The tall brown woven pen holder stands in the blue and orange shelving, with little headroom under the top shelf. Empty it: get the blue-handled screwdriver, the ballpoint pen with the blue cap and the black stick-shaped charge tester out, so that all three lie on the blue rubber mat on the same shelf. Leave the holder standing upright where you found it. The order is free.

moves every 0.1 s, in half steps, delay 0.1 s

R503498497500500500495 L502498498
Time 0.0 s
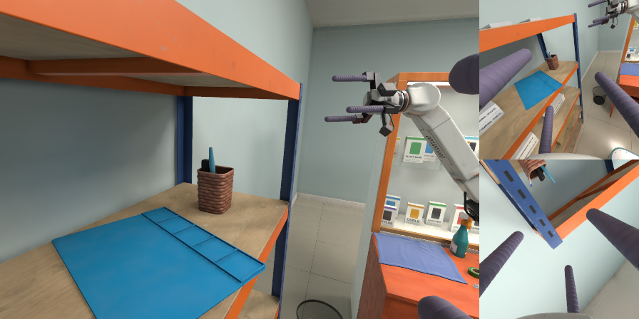C512 R562494422401507486515526405116e688564419 L533510281481507598598499519116e569556138

R497502493504500501500
R490506490508502502483
R479516483516504502500
R467524474526506502486
R458530468532508503500
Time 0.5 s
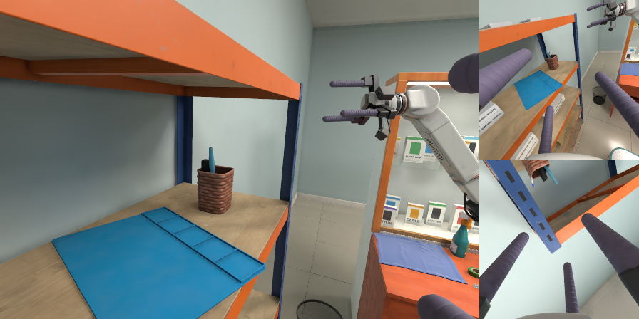C512 R557498419401507490512538408085e688564419 L533510281481507598598499519116e569556138

R456534468534510502487
R456534468534510502500
R454534469534508502486
R453532473535508500500
R450532475533508497487
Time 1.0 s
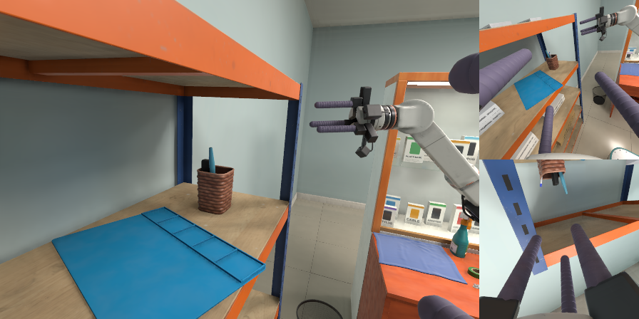C512 R544508411400508501505566425058e685562420 L533510281481507598598498519116e569556138

R448534476533508497500
R446532478534510495486
R445532481534510495500
R442532483534508493500
R442530485534508493500
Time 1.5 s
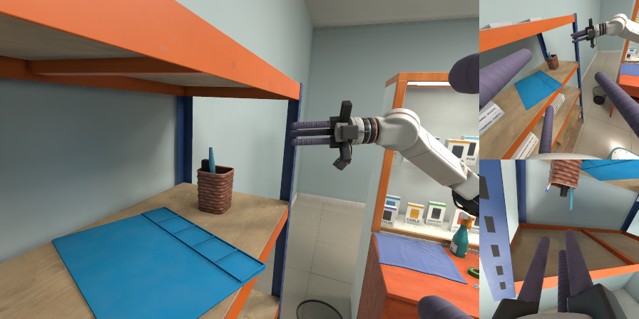C512 R528518406401511511504586450031e676553421 L533510281481507598598498519116e569556138

R440528484533508491500
R440528484533508489500
R439524486533508489500
R439522488531508489500
R439520488530506486500
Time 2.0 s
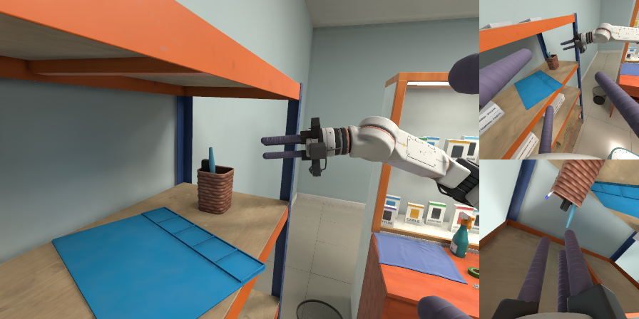C512 R510525402404516523511597478031e660541421 L533510281481507598598498519116e569556138

R439516486530506484500
R439510486529506482500e424454481
R441502487527506479500e426450475
R445498488527504479500
R458492488522502482500
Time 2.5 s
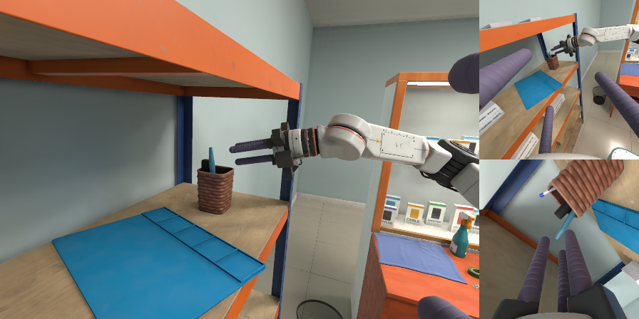C512 R493528399409525532528596504031e641527415 L532510281481507598598498519116e569556138

R471494491514502485500
R486494497508502492500
R498496500
L504498501
hold
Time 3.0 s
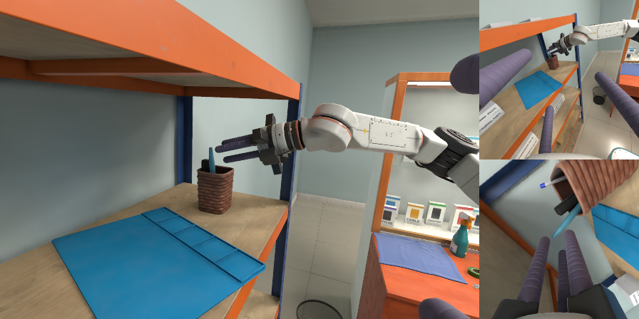C512 R488527398411529535535593511031e636522411 L533510280481507598598498519116e569556138

hold
hold
hold
R504498501
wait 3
R497498503
R490498506
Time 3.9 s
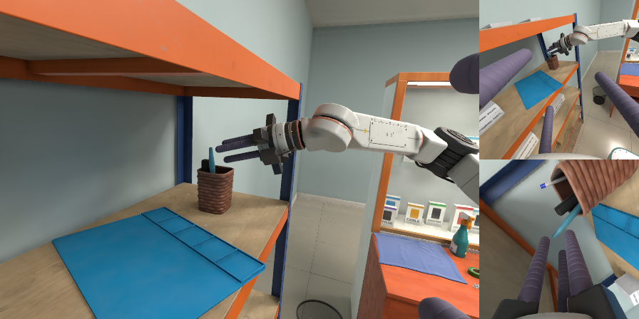C512 R488527398411529535535593511031e636522411 L533510280481507598598498519116e569556138

R479498512
R472498514500498500500
R475498513
R484498509
R488498506
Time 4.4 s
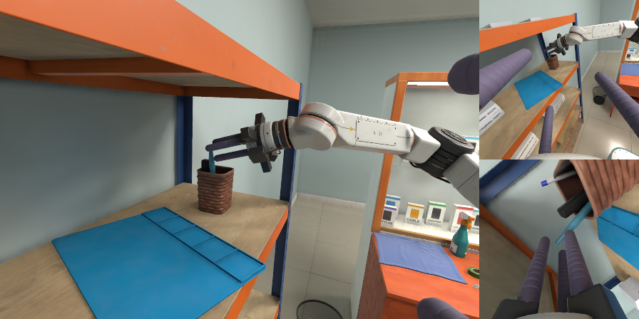C512 R481527401411530534535593511031e631522410 L532510280481507598598498519116e569556138

R493498505
hold
R502498500
R502498500500500500469
hold
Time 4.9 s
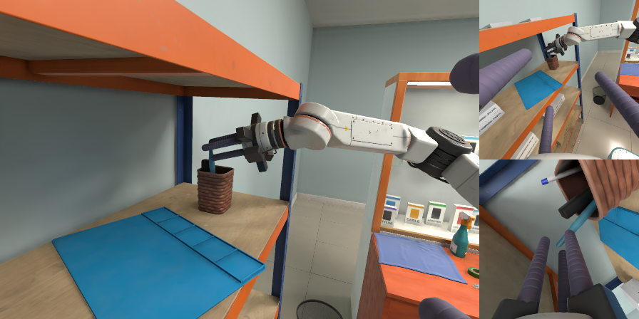C512 R480527402411529535535593511027e630522410 L533510280481507598598498519116e569556138

hold
hold
hold
hold
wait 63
R507488495504502501500
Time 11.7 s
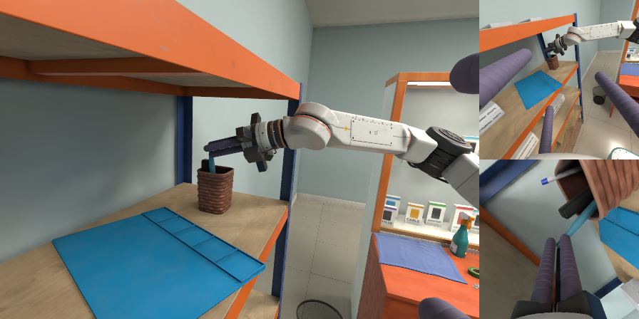C512 R480527402411530535535593511011e630522410 L532510280481507598598498519116e569556138

R510478492510502502500
R516474483520502504500
R520474476529504509500
R521476472532506511500
R517478469532506513500
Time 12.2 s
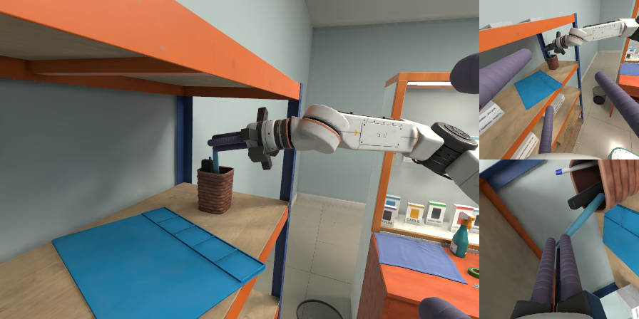C512 R484522397411517542530591529011e631518408 L533510280481507598598498519116e569556138

R516478467532506513500
R515476460532506513500
R514474454531506515500e482484482
R516468448531506515500
R512462435529504517500
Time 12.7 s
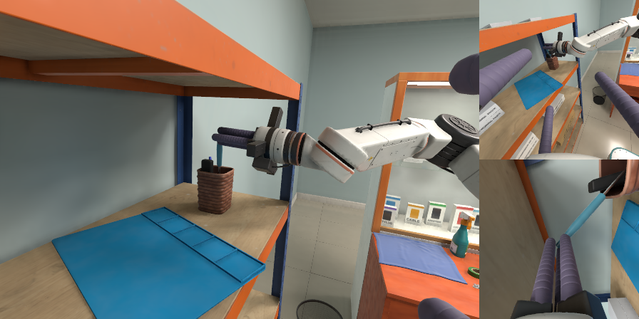C512 R487515385413491548521582554011e628513403 L532510280481507598598498519116e569556138

R507458424524502520500
R496466417514494521500
R486476415501486523500
R479492428489480520500e455516490
R474504441482476516500
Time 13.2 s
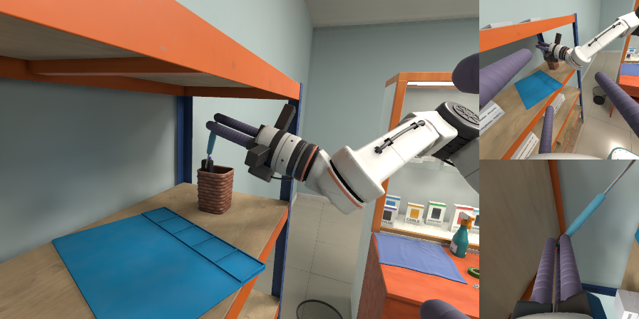C512 R484508363413471540501580560011e619509395 L532510280481507598598498519116e569556138

R474514451479474512500
R475516455479474510500
R477518458477476509500
R474520459476476507500
R474522461474474505500
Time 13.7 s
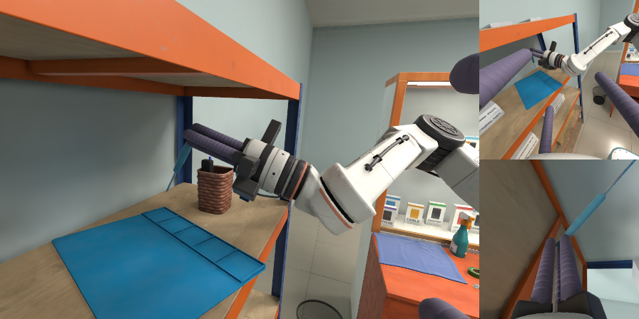C512 R476513351408470526482590540011e610517396 L532510280481507598598498519116e569556138

R475524464474474505500
R476526468475476503500
R476528468475476501500
R476534468475476501500
R478536470477478501500e474552508
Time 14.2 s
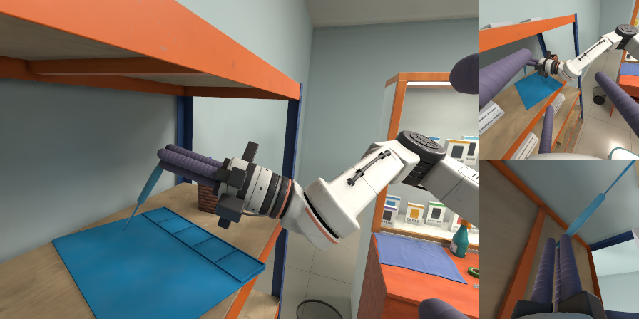C512 R468521341404473511475596511011e603527398 L532510280481507598598498519116e569556138

R486530480484484500500
R495522493492492500500
R502510498
hold
R504498501500500500500
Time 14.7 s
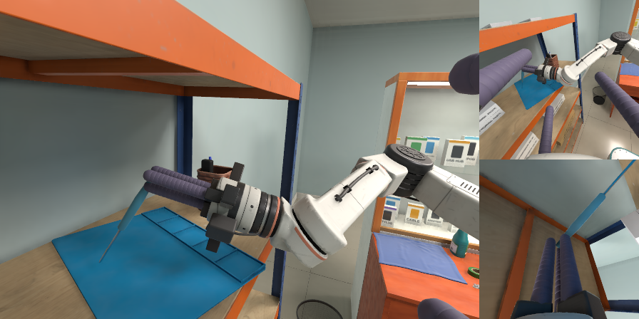C512 R466527338404474506474597502011e601533399 L532510280481507598598498519116e569556138

hold
hold
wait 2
R505496503
hold
hold
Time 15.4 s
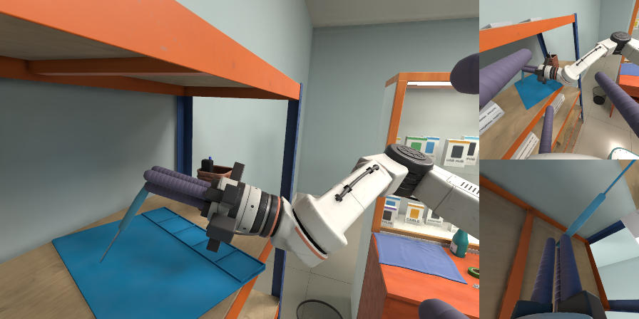C512 R466527338404474506474597502011e601533399 L532510280481507598598498519116e569556138

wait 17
R504506501
R506516501
R516524502500500500500
R529530500499500496500
R543534499499500485500
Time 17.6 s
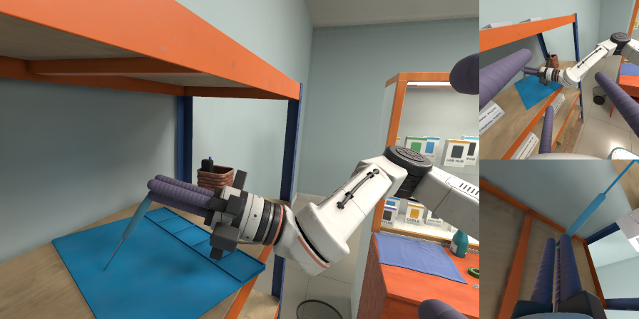C512 R469532338403475506475597501011e602535401 L532510280481507598598498519116e569556138

R551538499499500477500
R545542500498500471500
R537542500497500467500
R531542499498500465500
R529544498498500465500
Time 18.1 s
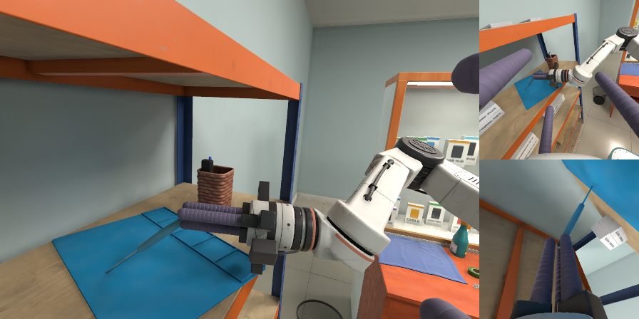C512 R480543338400501506501600500012e611528404 L532510280481507598598498519116e569556138

R527548498498500465500e516480500
R525548499498500465500e511482496
R522550501498500465500e508480494
R518550500498500465500e502482490
R515548499497500467500
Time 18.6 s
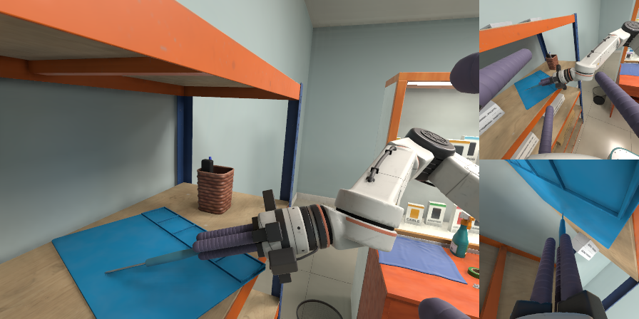C512 R485558337406533506533594498012e614523403 L532510280481507598598498519116e569556138

R512544501499500469500
R508534500499500477500
R506522501497500485500
R504510501498500491500
hold
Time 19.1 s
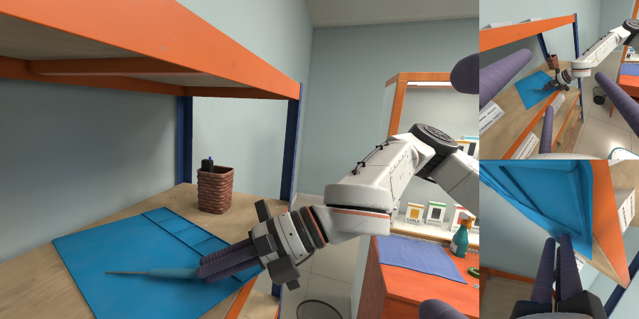C512 R487566337413550505550587497012e613521401 L532510280481507598598498519116e569556138

R504498501
hold
hold
R502494500500500500514
R502492502
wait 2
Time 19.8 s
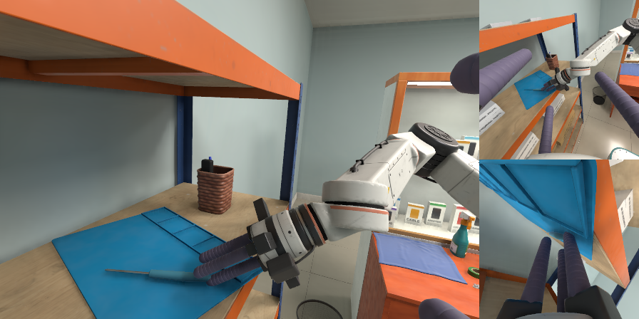C512 R487565337414550505550586497026e613520400 L532510280481507598598498519116e569556138

R504498501
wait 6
R504500501
hold
hold
hold
R508488502
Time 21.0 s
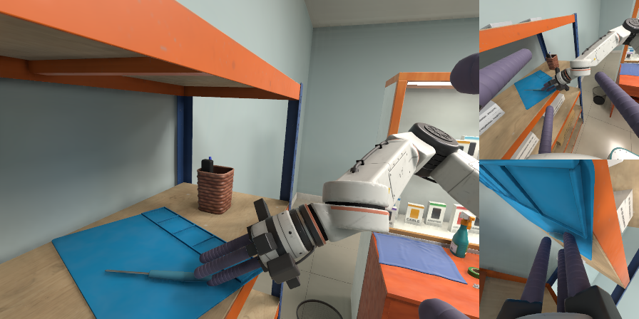C512 R487565337414550505550586497026e613520400 L532510280481507598598498519116e569556138

R514474503500500502504
R524456512502502502500
R529444527502504502506
R525438553499508504500
R518440574499512504505
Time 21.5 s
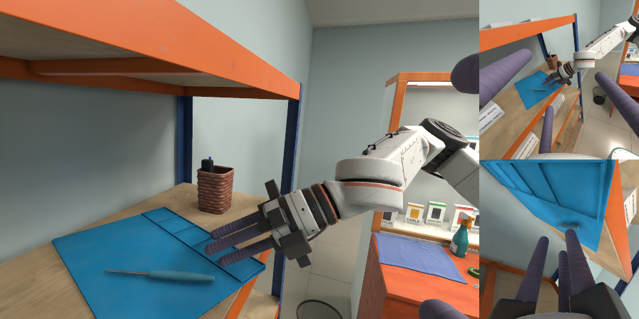C512 R492554343413548508548588496034e621517403 L533510280481507598598498519116e569556138

R509446590501514504500
R502454601503516507500
R497460604502516509500
R495464605502516509500e524518520
R494468607503516507500
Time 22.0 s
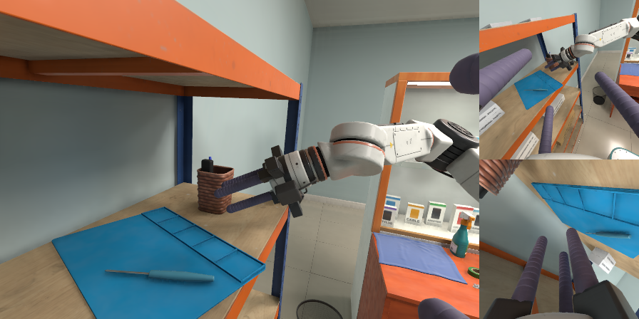C512 R492542369412543521541590491039e632519408 L532510280481507598598498519116e569556138

R492472609503516507500
R490474606502516509500
R491478605502518509500
R493482597503516507500
R494484581503512507500
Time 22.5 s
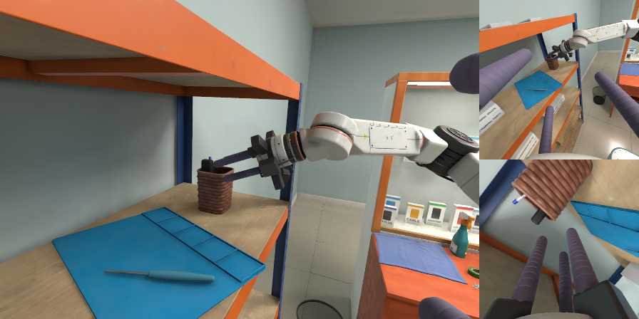C512 R488536398414537534534593486039e635522411 L532510280481507598598498519116e569556138

R496490556501508504500
R498494534502506502500
R501496515
R502496502
hold
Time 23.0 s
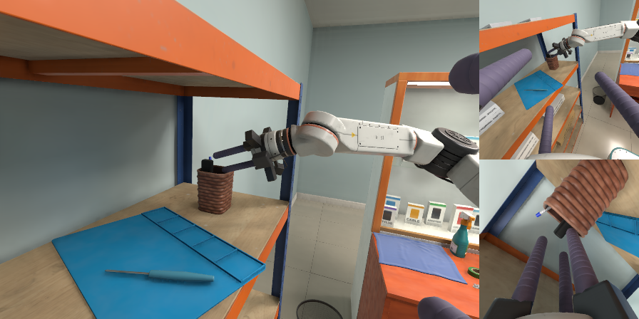C512 R487535407414535539532594486039e636523411 L533510280481507598598498519116e569556138

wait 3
R502498498
hold
R502498498
hold
hold
R495500503
R484502507
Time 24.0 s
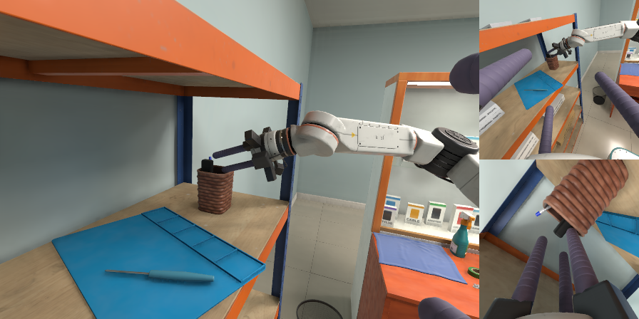C512 R487535407414534539531594486039e635523411 L533510280481507598598498519116e569556138

R470504514
R461504520502502500500
R464506516
R475504511
R486500507
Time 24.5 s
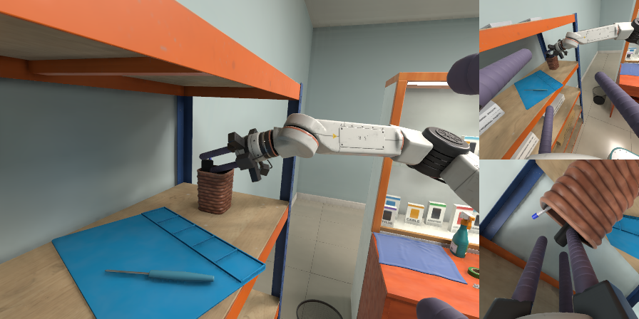C512 R477537411415534540532594486039e627523409 L532510280481507598598498519116e569556138

R492498506e485512501
R497498505e489512502
Re494504501
hold
R504498499500500502461
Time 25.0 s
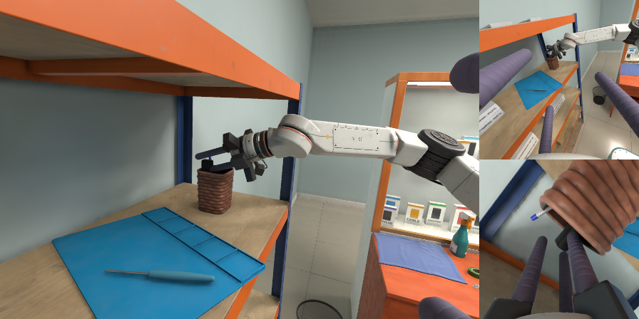C512 R475537412415534540531594486039e626524409 L532510280481507598598498519116e569556138

R504498499
hold
hold
hold
hold
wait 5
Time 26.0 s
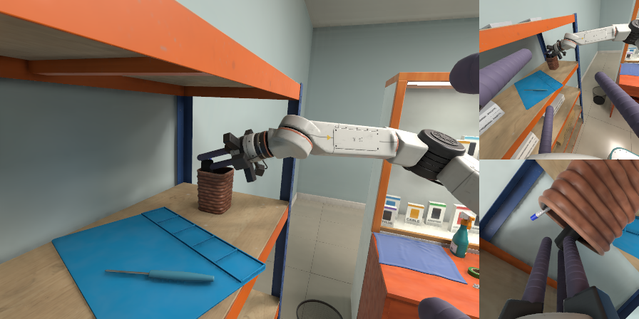C512 R476537412415534539531594486024e626524409 L532510280481507598598498519116e569556138

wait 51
R505486497502500500500
R508472494506500499500
R514456483516502502500
R521444472526504504500
R522440466534504505500
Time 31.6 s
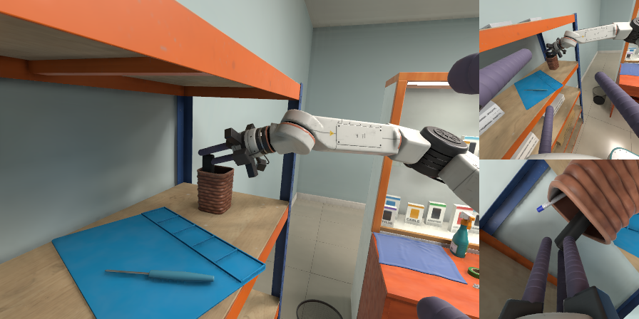C512 R477530410415529543530595494024e627519407 L532510281481507598598498519116e569556138

R518444465536504506500
R514448464535506508500
R511450461535506508500
R503454458537504510500
R496456452534502514500
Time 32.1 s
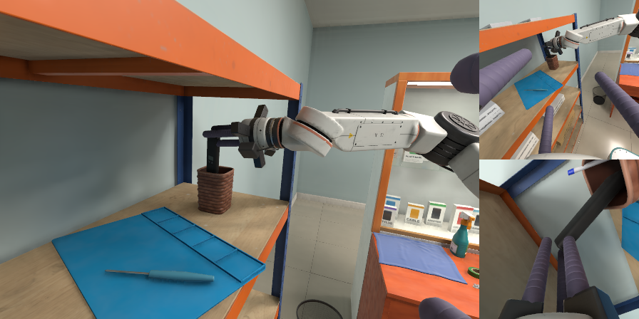C512 R481516399415508553524594525024e626510400 L532510280481507598598498519116e569556138

R483462441529496519500
R469474429520488521500e456508484
R459496425507480522500e452526495
R457514427495474521500
R458526429487470520500
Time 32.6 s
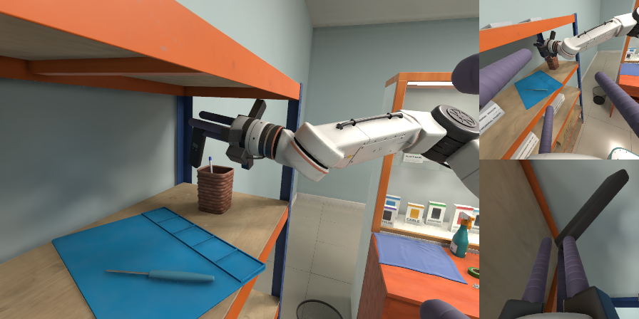C512 R473510381412484544504591542024e616512396 L532510280481507598598498519116e569556138

R463532434482470516500
R466536439481470512500
R468538442479470510500
R469542446476472507500
R471546448476472505500
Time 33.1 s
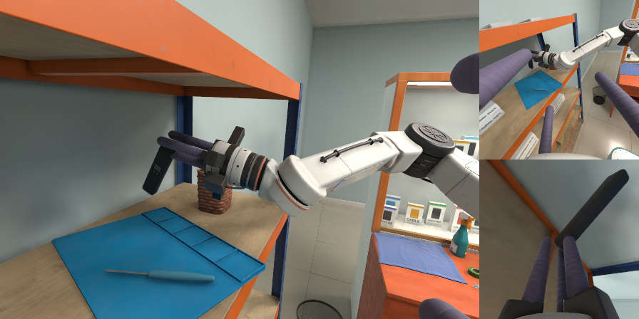C512 R462520363405479522484596523024e606524398 L532510280481507598598498519116e569556138

R474550451477472503500
R479550458479476501500
R488540473485484501500
R495526487494492501500
R501512496
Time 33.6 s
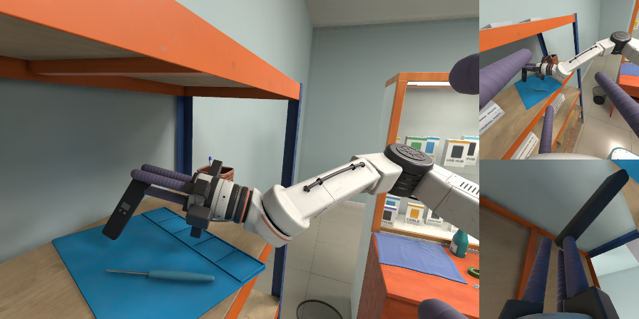C512 R455533352402480507480598502024e601535399 L532510280481507598598498519116e569556138

hold
hold
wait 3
R503496503
hold
hold
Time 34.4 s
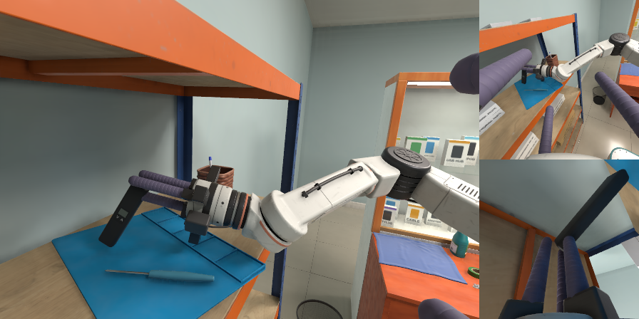C512 R455534352402480506480598502024e600535400 L532510280481507598598498519116e569556138

R503498503
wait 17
R506508501500500502507
R508520502e495522505
R522528501498500498500e507520514
R537528500500500492500e521502517
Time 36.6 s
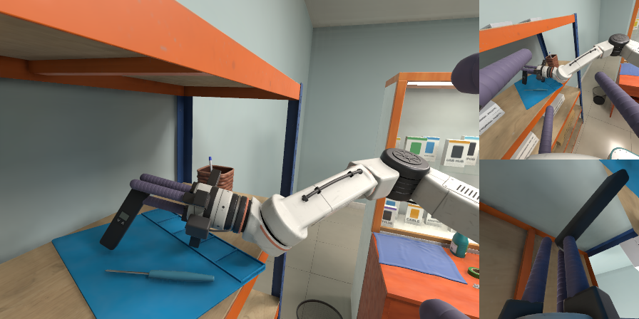C512 R456537352402480506480598502025e601538401 L532510280481507598598498519116e569556138

R547534500499500479500
R548542498497500469500
R544544497498500463500
R535548498499500461500
R531552501497500458500
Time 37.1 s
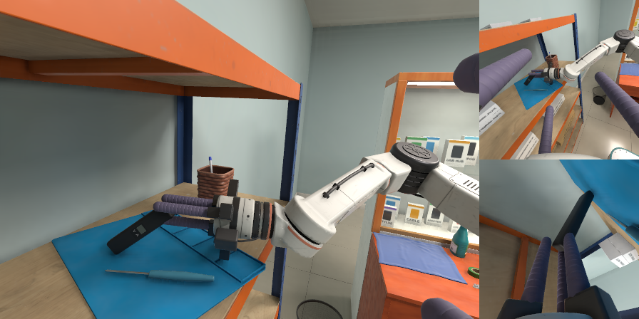C512 R467548351400502506502600500025e610529404 L533510280481507598598498519116e569556138

R527556500497500458500
R520554500497500460500
R516552500496500462500
R512542501499500469500
R508530500499500479500
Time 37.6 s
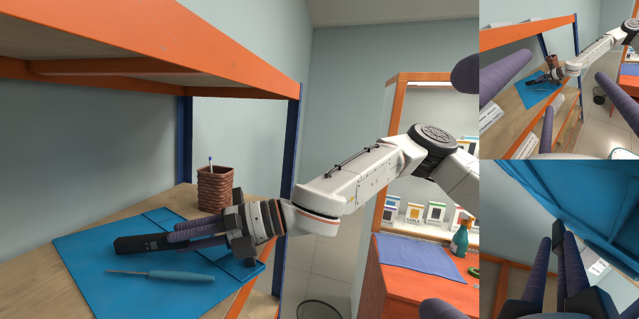C512 R472562351407535506535594498026e613518399 L532510280481507598598498519116e569556138

R506516501499500487504
hold
hold
hold
hold
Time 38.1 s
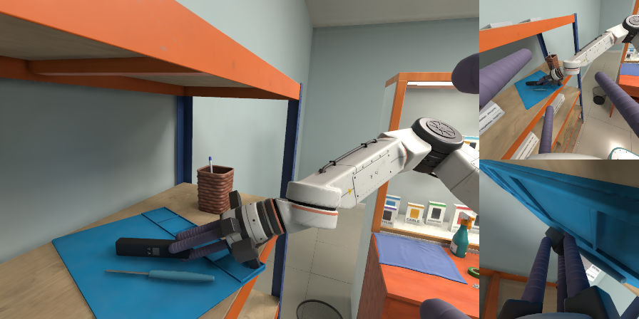C512 R473565351409541505541591498025e613517398 L533510280481507598598498519116e569556138

hold
R502498502498502498514
R502496500498502498512
hold
hold
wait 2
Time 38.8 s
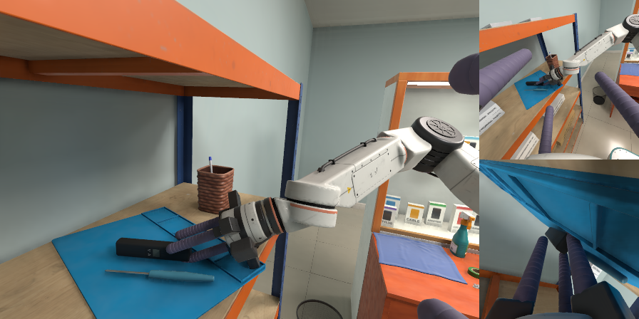C512 R473565351409542506542591497037e613516397 L532510280481507598598498519116e569556138

hold
hold
R508488502
R514478503500500500497
R523460505500502502500
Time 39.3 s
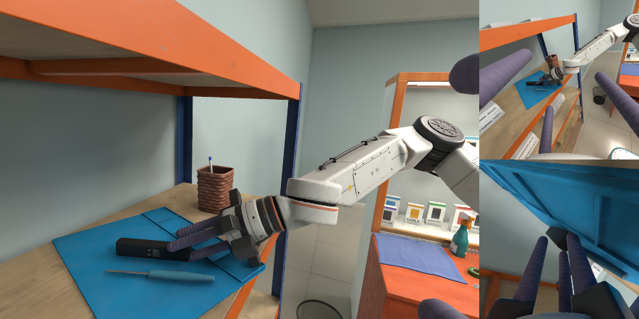C512 R474562351410542506542591497037e614515398 L532510280481507598598498519116e569556138

R528444510498504502496
R529434525498506502500
R529436543495510503500
R526442567493514503500e537498517
R520448586493518505495
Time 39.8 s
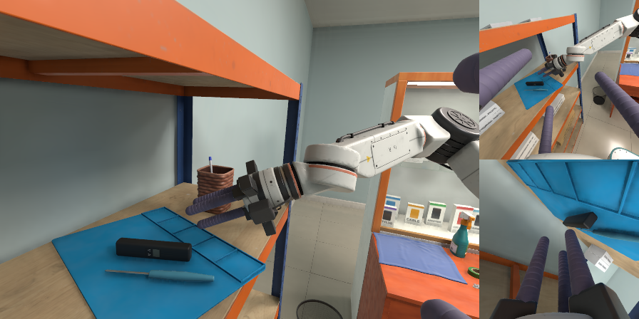C512 R481547361409540512539591490033e625511400 L533510280481507598598498519116e569556138

R515456596493520505500
R513462597493520505500
R512466601494520507500
R510474601495520505500
R509480605493520505500
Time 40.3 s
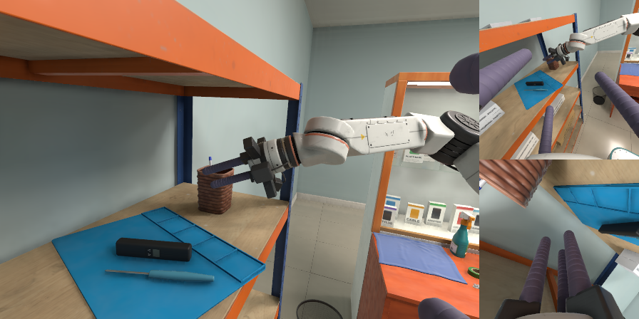C512 R483537388411537526532592478028e633513405 L533510280481507598598498519116e569556138

R509484605492520506500
R507490604494522507500
R506494602494522507500
R507498590494518507500
R508502576495514505500
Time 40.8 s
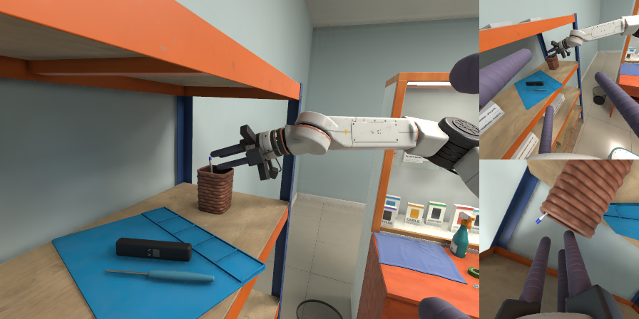C512 R485535415415534539522592467028e636517408 L532510280481507598598498519116e569556138

R507500553495512503500
R505498532
R504498511
hold
hold
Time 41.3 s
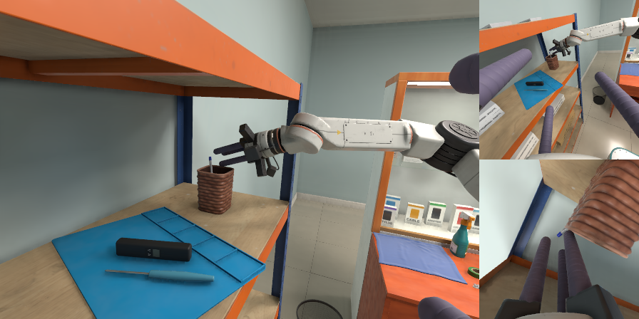C512 R485536423417534543519591464028e636518409 L533510280481507598598498519116e569556138

hold
hold
R501498496
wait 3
R497500503500502502500
R490502508
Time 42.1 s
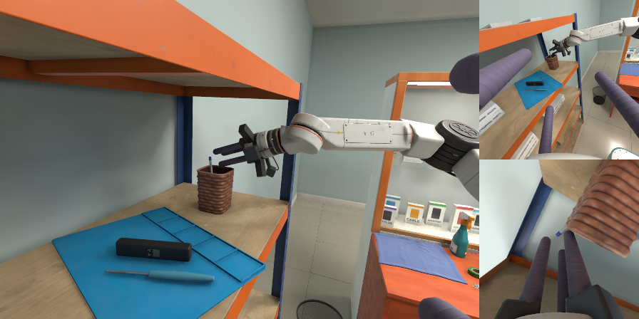C512 R485536423417534543518591464028e635518409 L533510280481507598598498519116e569556138

R481504512498502502500
R474506515
R477506513498500502500
R484502509
R490502506
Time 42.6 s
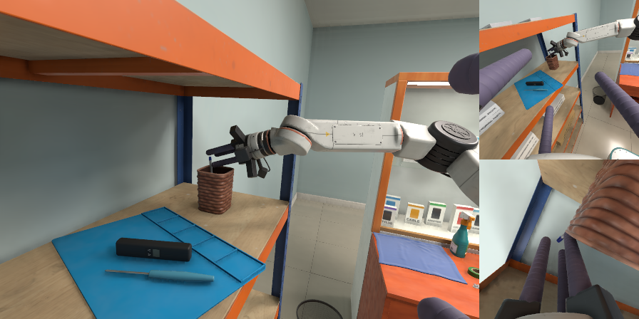C512 R479538426417534544517591462028e630519408 L532510280481507598598498519116e569556138

R495500505
R498500502
hold
hold
R504498501500502500472
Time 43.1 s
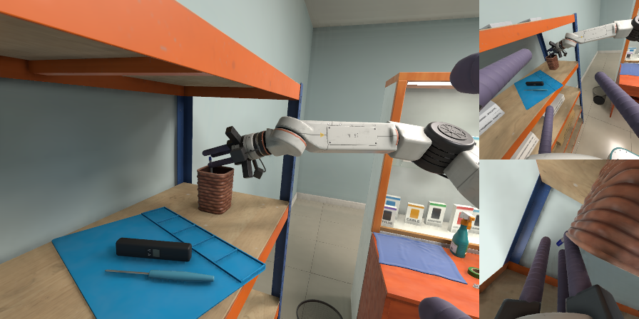C512 R477538427417534544517591462028e629519407 L533510280481507598598498519116e569556138

hold
R502498500500500500500
R502498500
hold
hold
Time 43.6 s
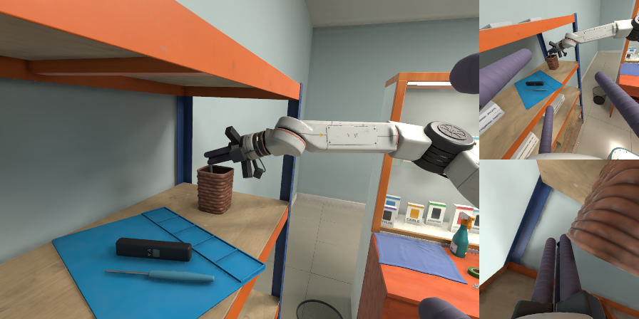C512 R477538427417534544517591462010e628519407 L533510280481507598598498519116e569556138

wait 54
R506486499503500503500
R509474498507498506500e505506505
R517460489513498513500
R523452479522496519500
R529448472526496522500
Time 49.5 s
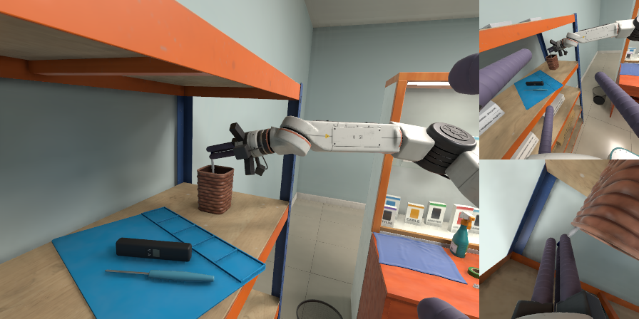C512 R480531425414522545509595472010e633520409 L532510280481507598598498519116e569556138

R527450469525496524500
R525454469527498525500
R522456464527498525500
R521454462527498525500
R519454459527498525500
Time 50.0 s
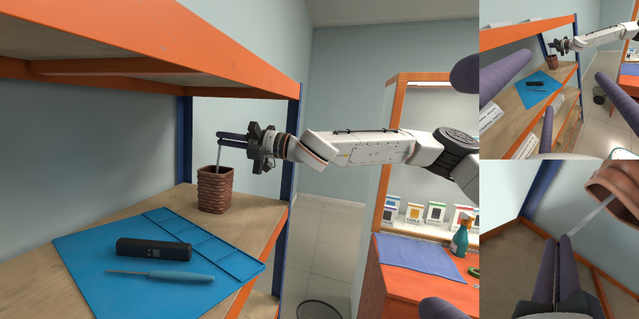C512 R486518416411491545488599496010e638523412 L532510280481507598598498519116e569556138

R516456456527498527500
R509458453527498527500
R496458446525496526500
R481462440523494524500
R457474435518492518500
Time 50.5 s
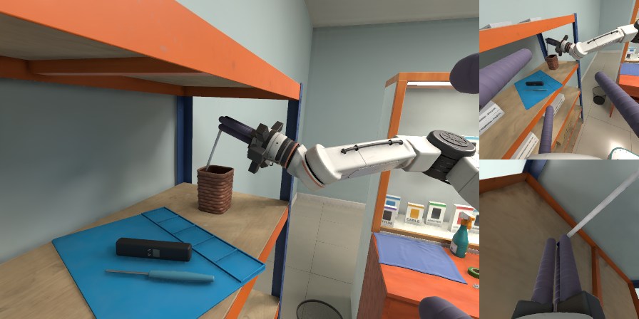C512 R486507402415461536466592518010e633524411 L533510280481507598598498519116e569556138

R439490433511488513500
R428506437505486507500
R421518439500484500500
R420528443497482495500e427518471
R422534448495482493500
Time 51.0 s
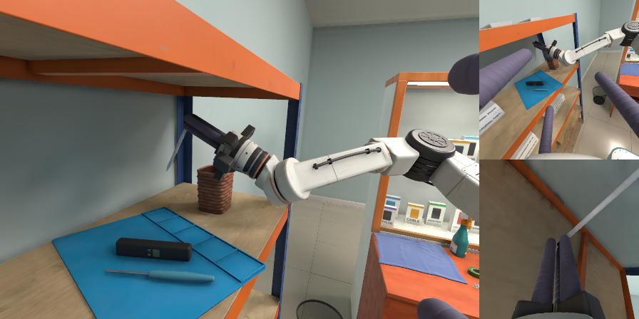C512 R465510384413456523459590517010e613525403 L532510280481507598598498519116e569556138

R420540453494482488500
R420544453495484487500
R422548454495484487500
R425550459493484484500
R436550467493486484500
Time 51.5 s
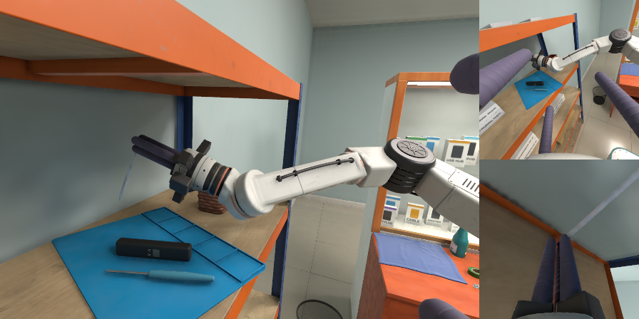C512 R442522371406467511468594506010e596531394 L532510280481507598598498519116e569556138

R449546472495490487500
R471536485498494491500
R489524493499496496500
R500512500
hold
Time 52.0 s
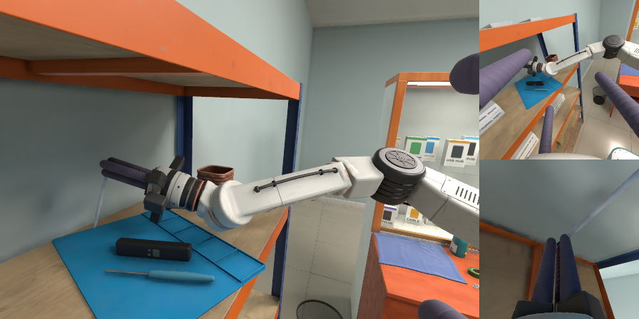C512 R434532367404474506474597502010e590535389 L532510280481507598598498519116e569556138

hold
hold
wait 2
R505496503
hold
R503498503
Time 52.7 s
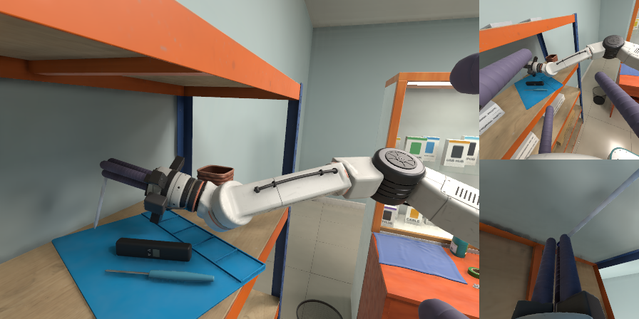C512 R434531367404474506474597502010e590535390 L532510280481507598598498519116e569556138

hold
hold
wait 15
R504506501
R508516502
R518522502
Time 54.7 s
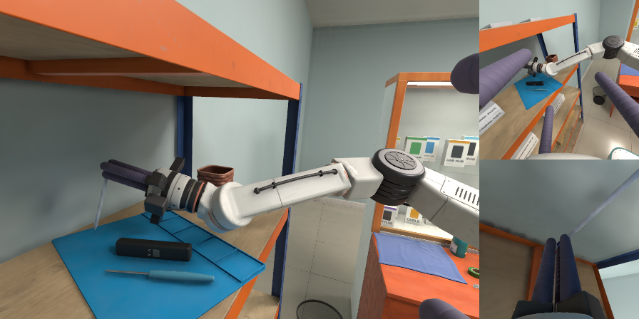C512 R434533367404474506474597502010e590536390 L532510280481507598598498519116e569556138

R531524499499500496500
R546524498499500487500
R554530498499500477500
R549536499497500469500
R541540499498500465500
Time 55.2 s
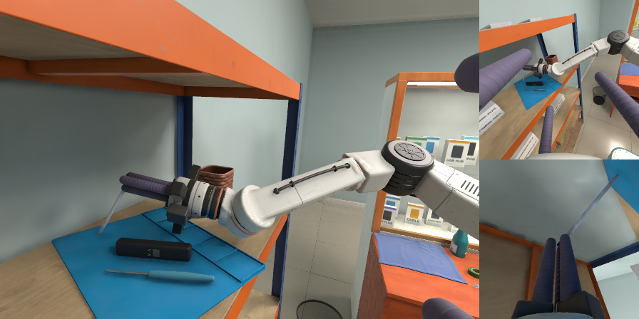C512 R446540367401488507488599501010e600528395 L533510280481507598598499519116e569556138

R537542498498500465500
R533546497498500465500
R527548498498500465500
R525548499498500465500
R525546499498500465500
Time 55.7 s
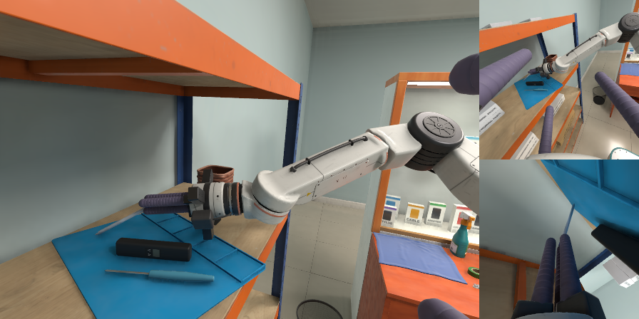C512 R454553366402520506520598499010e607511388 L532510280481507598598498519116e569556138

R523546499498500465500e496420401
R518542500497502469500e487426384
R514536501498502471500e480442381
R510532500499500475500e475460384
R508524502500500484500
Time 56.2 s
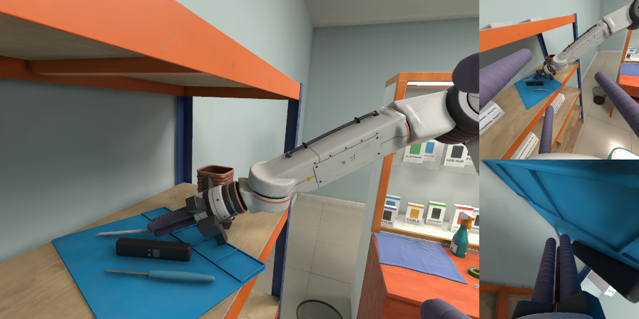C512 R457564366411546506546589497010e605495363 L532510280481507598598498519116e569556138

R505512503498502489500
R505504503
hold
hold
hold
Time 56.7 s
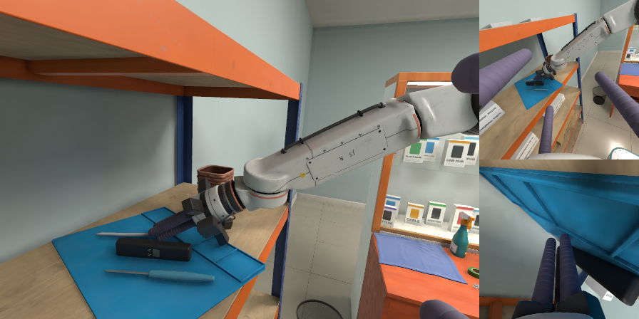C512 R458566366413550506550587496010e603493353 L532510280481507598598498519116e569556138

R504500501
hold
R504502499
hold
hold
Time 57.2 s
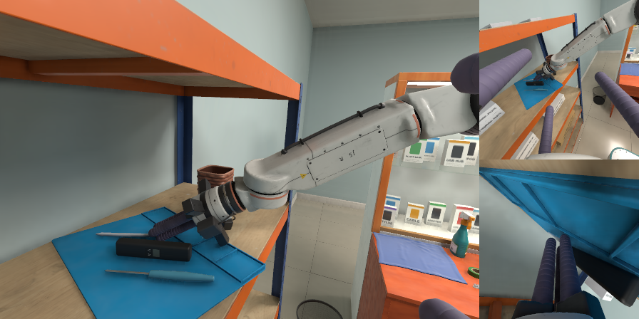C512 R458566366413550506549587496010e603493354 L532510280481507598598498519116e569556138

hold
R504498501500500500514
R504496501500500500513
hold
hold
hold
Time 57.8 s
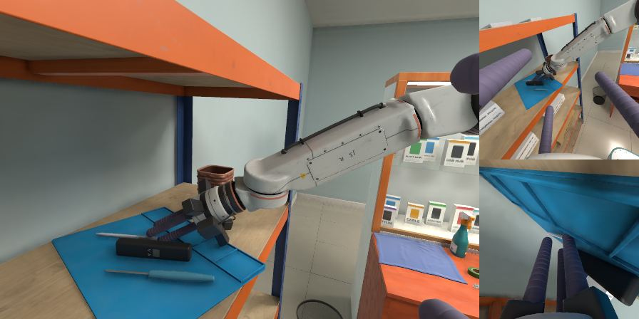C512 R458566366413550506550587496023e603493353 L532510280481507598598498519116e569556138

hold
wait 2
R504496501
hold
R503496503
hold
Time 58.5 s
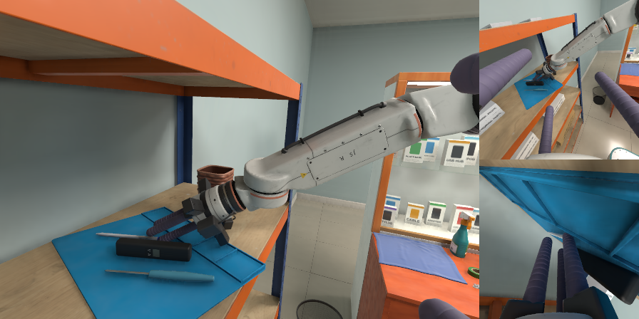C512 R458566366413550506550587496023e603493352 L532510280481507598598498519116e569556138

hold
hold
R508492500
R516482500500500498500
R535470500e519476461
R552462495499500496508e535468463
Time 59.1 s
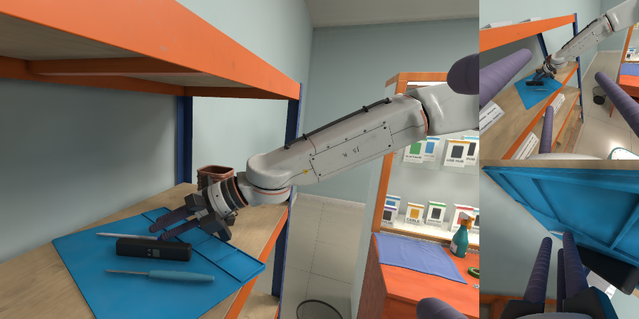C512 R461562366414550506550586497023e606489348 L532510280481507598598498519116e569556138

R572458498499500496500e551462462
R587460497499500494516e563460459
R593464496e570462462
R589472495499500496500e567468466
R556484498e540484484
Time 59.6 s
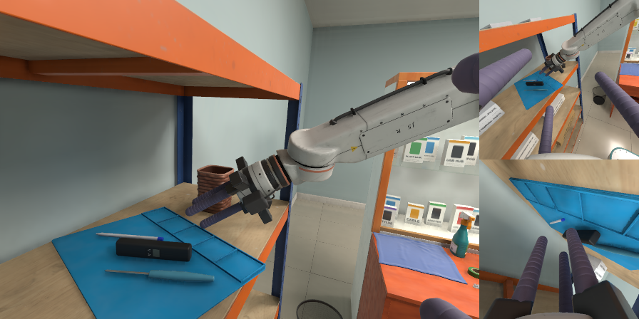C512 R483552364416553506553585496039e625479340 L533510280481507598598498519116e569556138

Re512498503
R502504502e497502512
R501502504500500498500e497502516
Re498502516
hold
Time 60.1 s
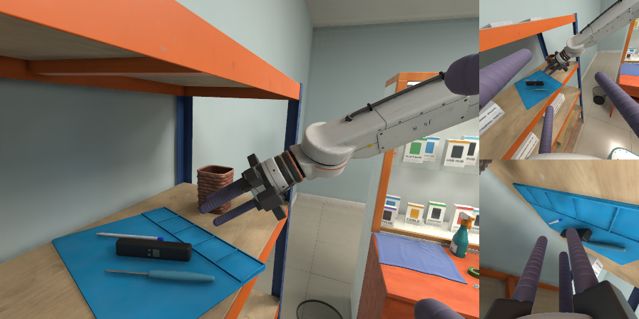C512 R485552364416555506555584496039e628478343 L532510280481507598598498519116e569556138

Re497502514
R502498498
Re497504516
hold
hold
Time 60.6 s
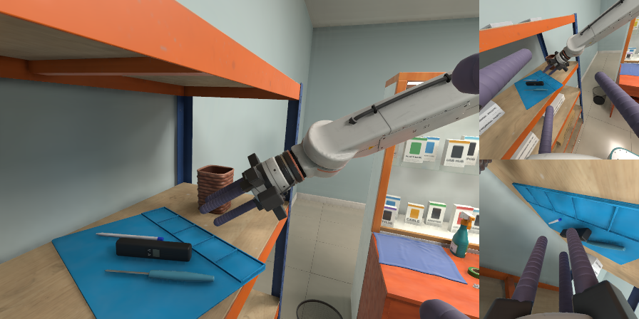C512 R485552364417555506555584496039e628478346 L532510280481507598598498519116e569556138

Re499504514
hold
hold
Re497502512
hold
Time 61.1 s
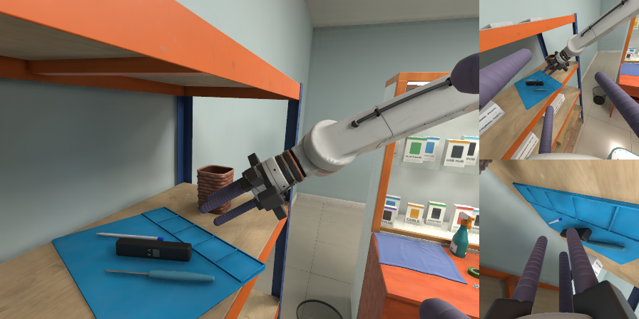C512 R485552364416555506554584496039e629479349 L532510280481507598598498519116e569556138

hold
Re497504514
R504498501
hold
Re497504512
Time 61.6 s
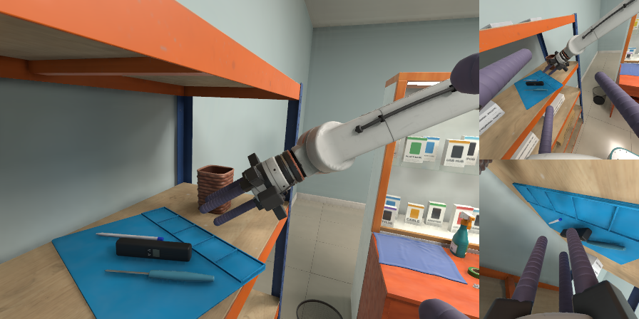C512 R485552364416555506554584496039e629479351 L532510280481507598598498519116e569556138

hold
hold
Re497504514
hold
Re497504516
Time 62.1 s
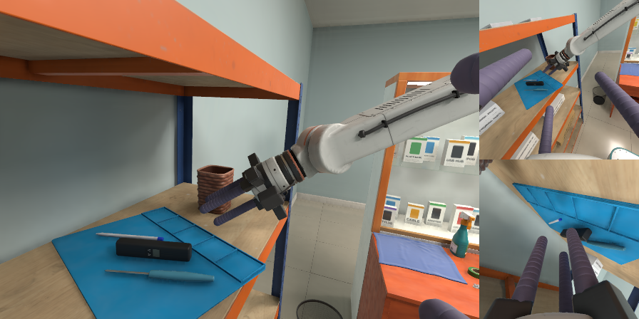C512 R485552364416555506554584496039e630479354 L532510280481507598598498519116e569556138

R508498502500500500508
R539490499
R575480496498500498516e567488513
R569484493499498496500e562498536
R540496495e531512554
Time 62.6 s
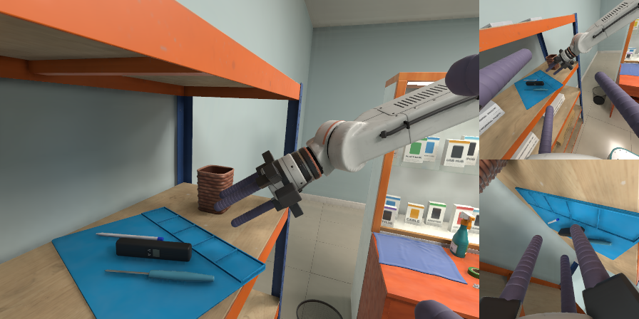C512 R496549363417556505556583496055e641478358 L533510280481507598598499519116e569556138

R516500502e513518560
R507492506500502500500e512518556
R511492505e512514538
R518492500e514508521
R519492498e511506515
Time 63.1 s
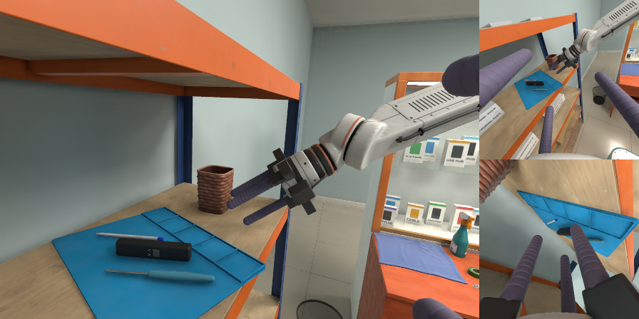C512 R499548363418556506556583496055e646481369 L532510280481507598598498519116e569556138

R517494498e508508520
R515498499e508512528
R514498501e509514533
R516498502e509516531
R516496500e510514527
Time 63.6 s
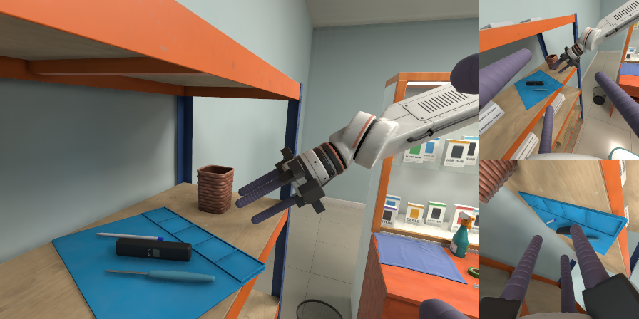C512 R503548363418556506556583496055e649484375 L532510280481507598598498519116e569556138

R516494500e509512525
R516494500e507512522
R527494500500500500507e516520536
R548492498500500498500e533542565
R553488500500500498515e538550570
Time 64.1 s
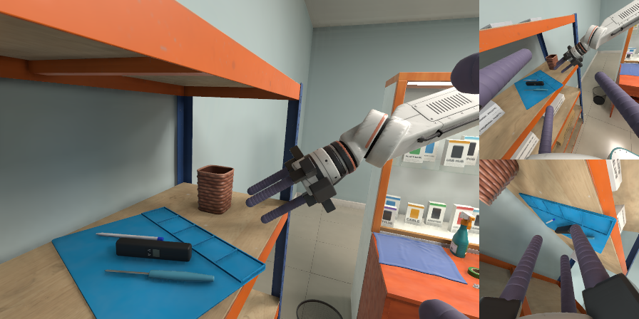C512 R510546362418557506557582496062e655490386 L532510280481507598598498519116e569556138

R543490501e526540551
R525494499e512524529
R511498498e502510511
hold
hold
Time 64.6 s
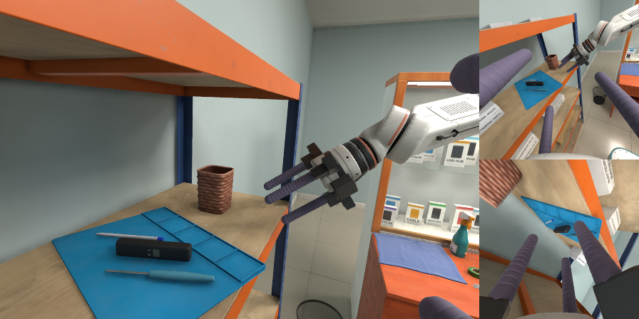C512 R516545362418557506557582496070e659496393 L532510280481507598598498519116e569556138

hold
hold
hold
hold
hold
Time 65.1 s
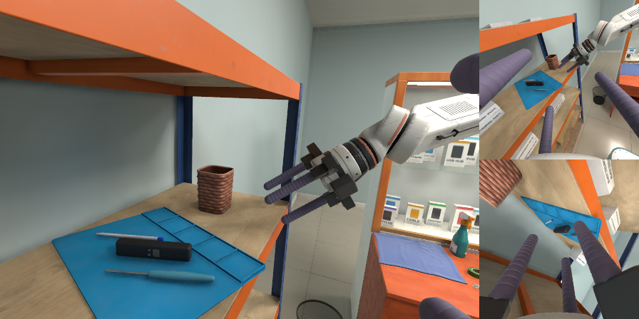C512 R516545362418557506557582496070e659496393 L533510280481507598598498519116e569556138

hold
hold
hold
hold
hold
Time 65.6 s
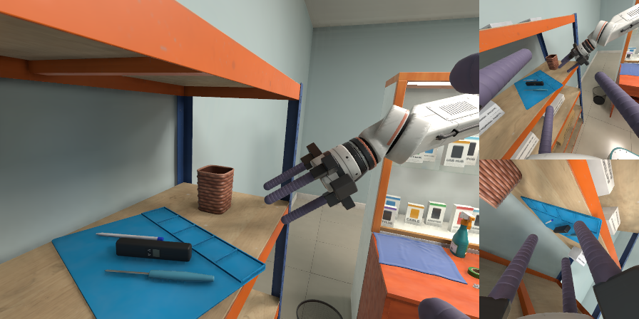C512 R516545362418557506557582496070e659496393 L532510280481507598598498519116e569556138

done
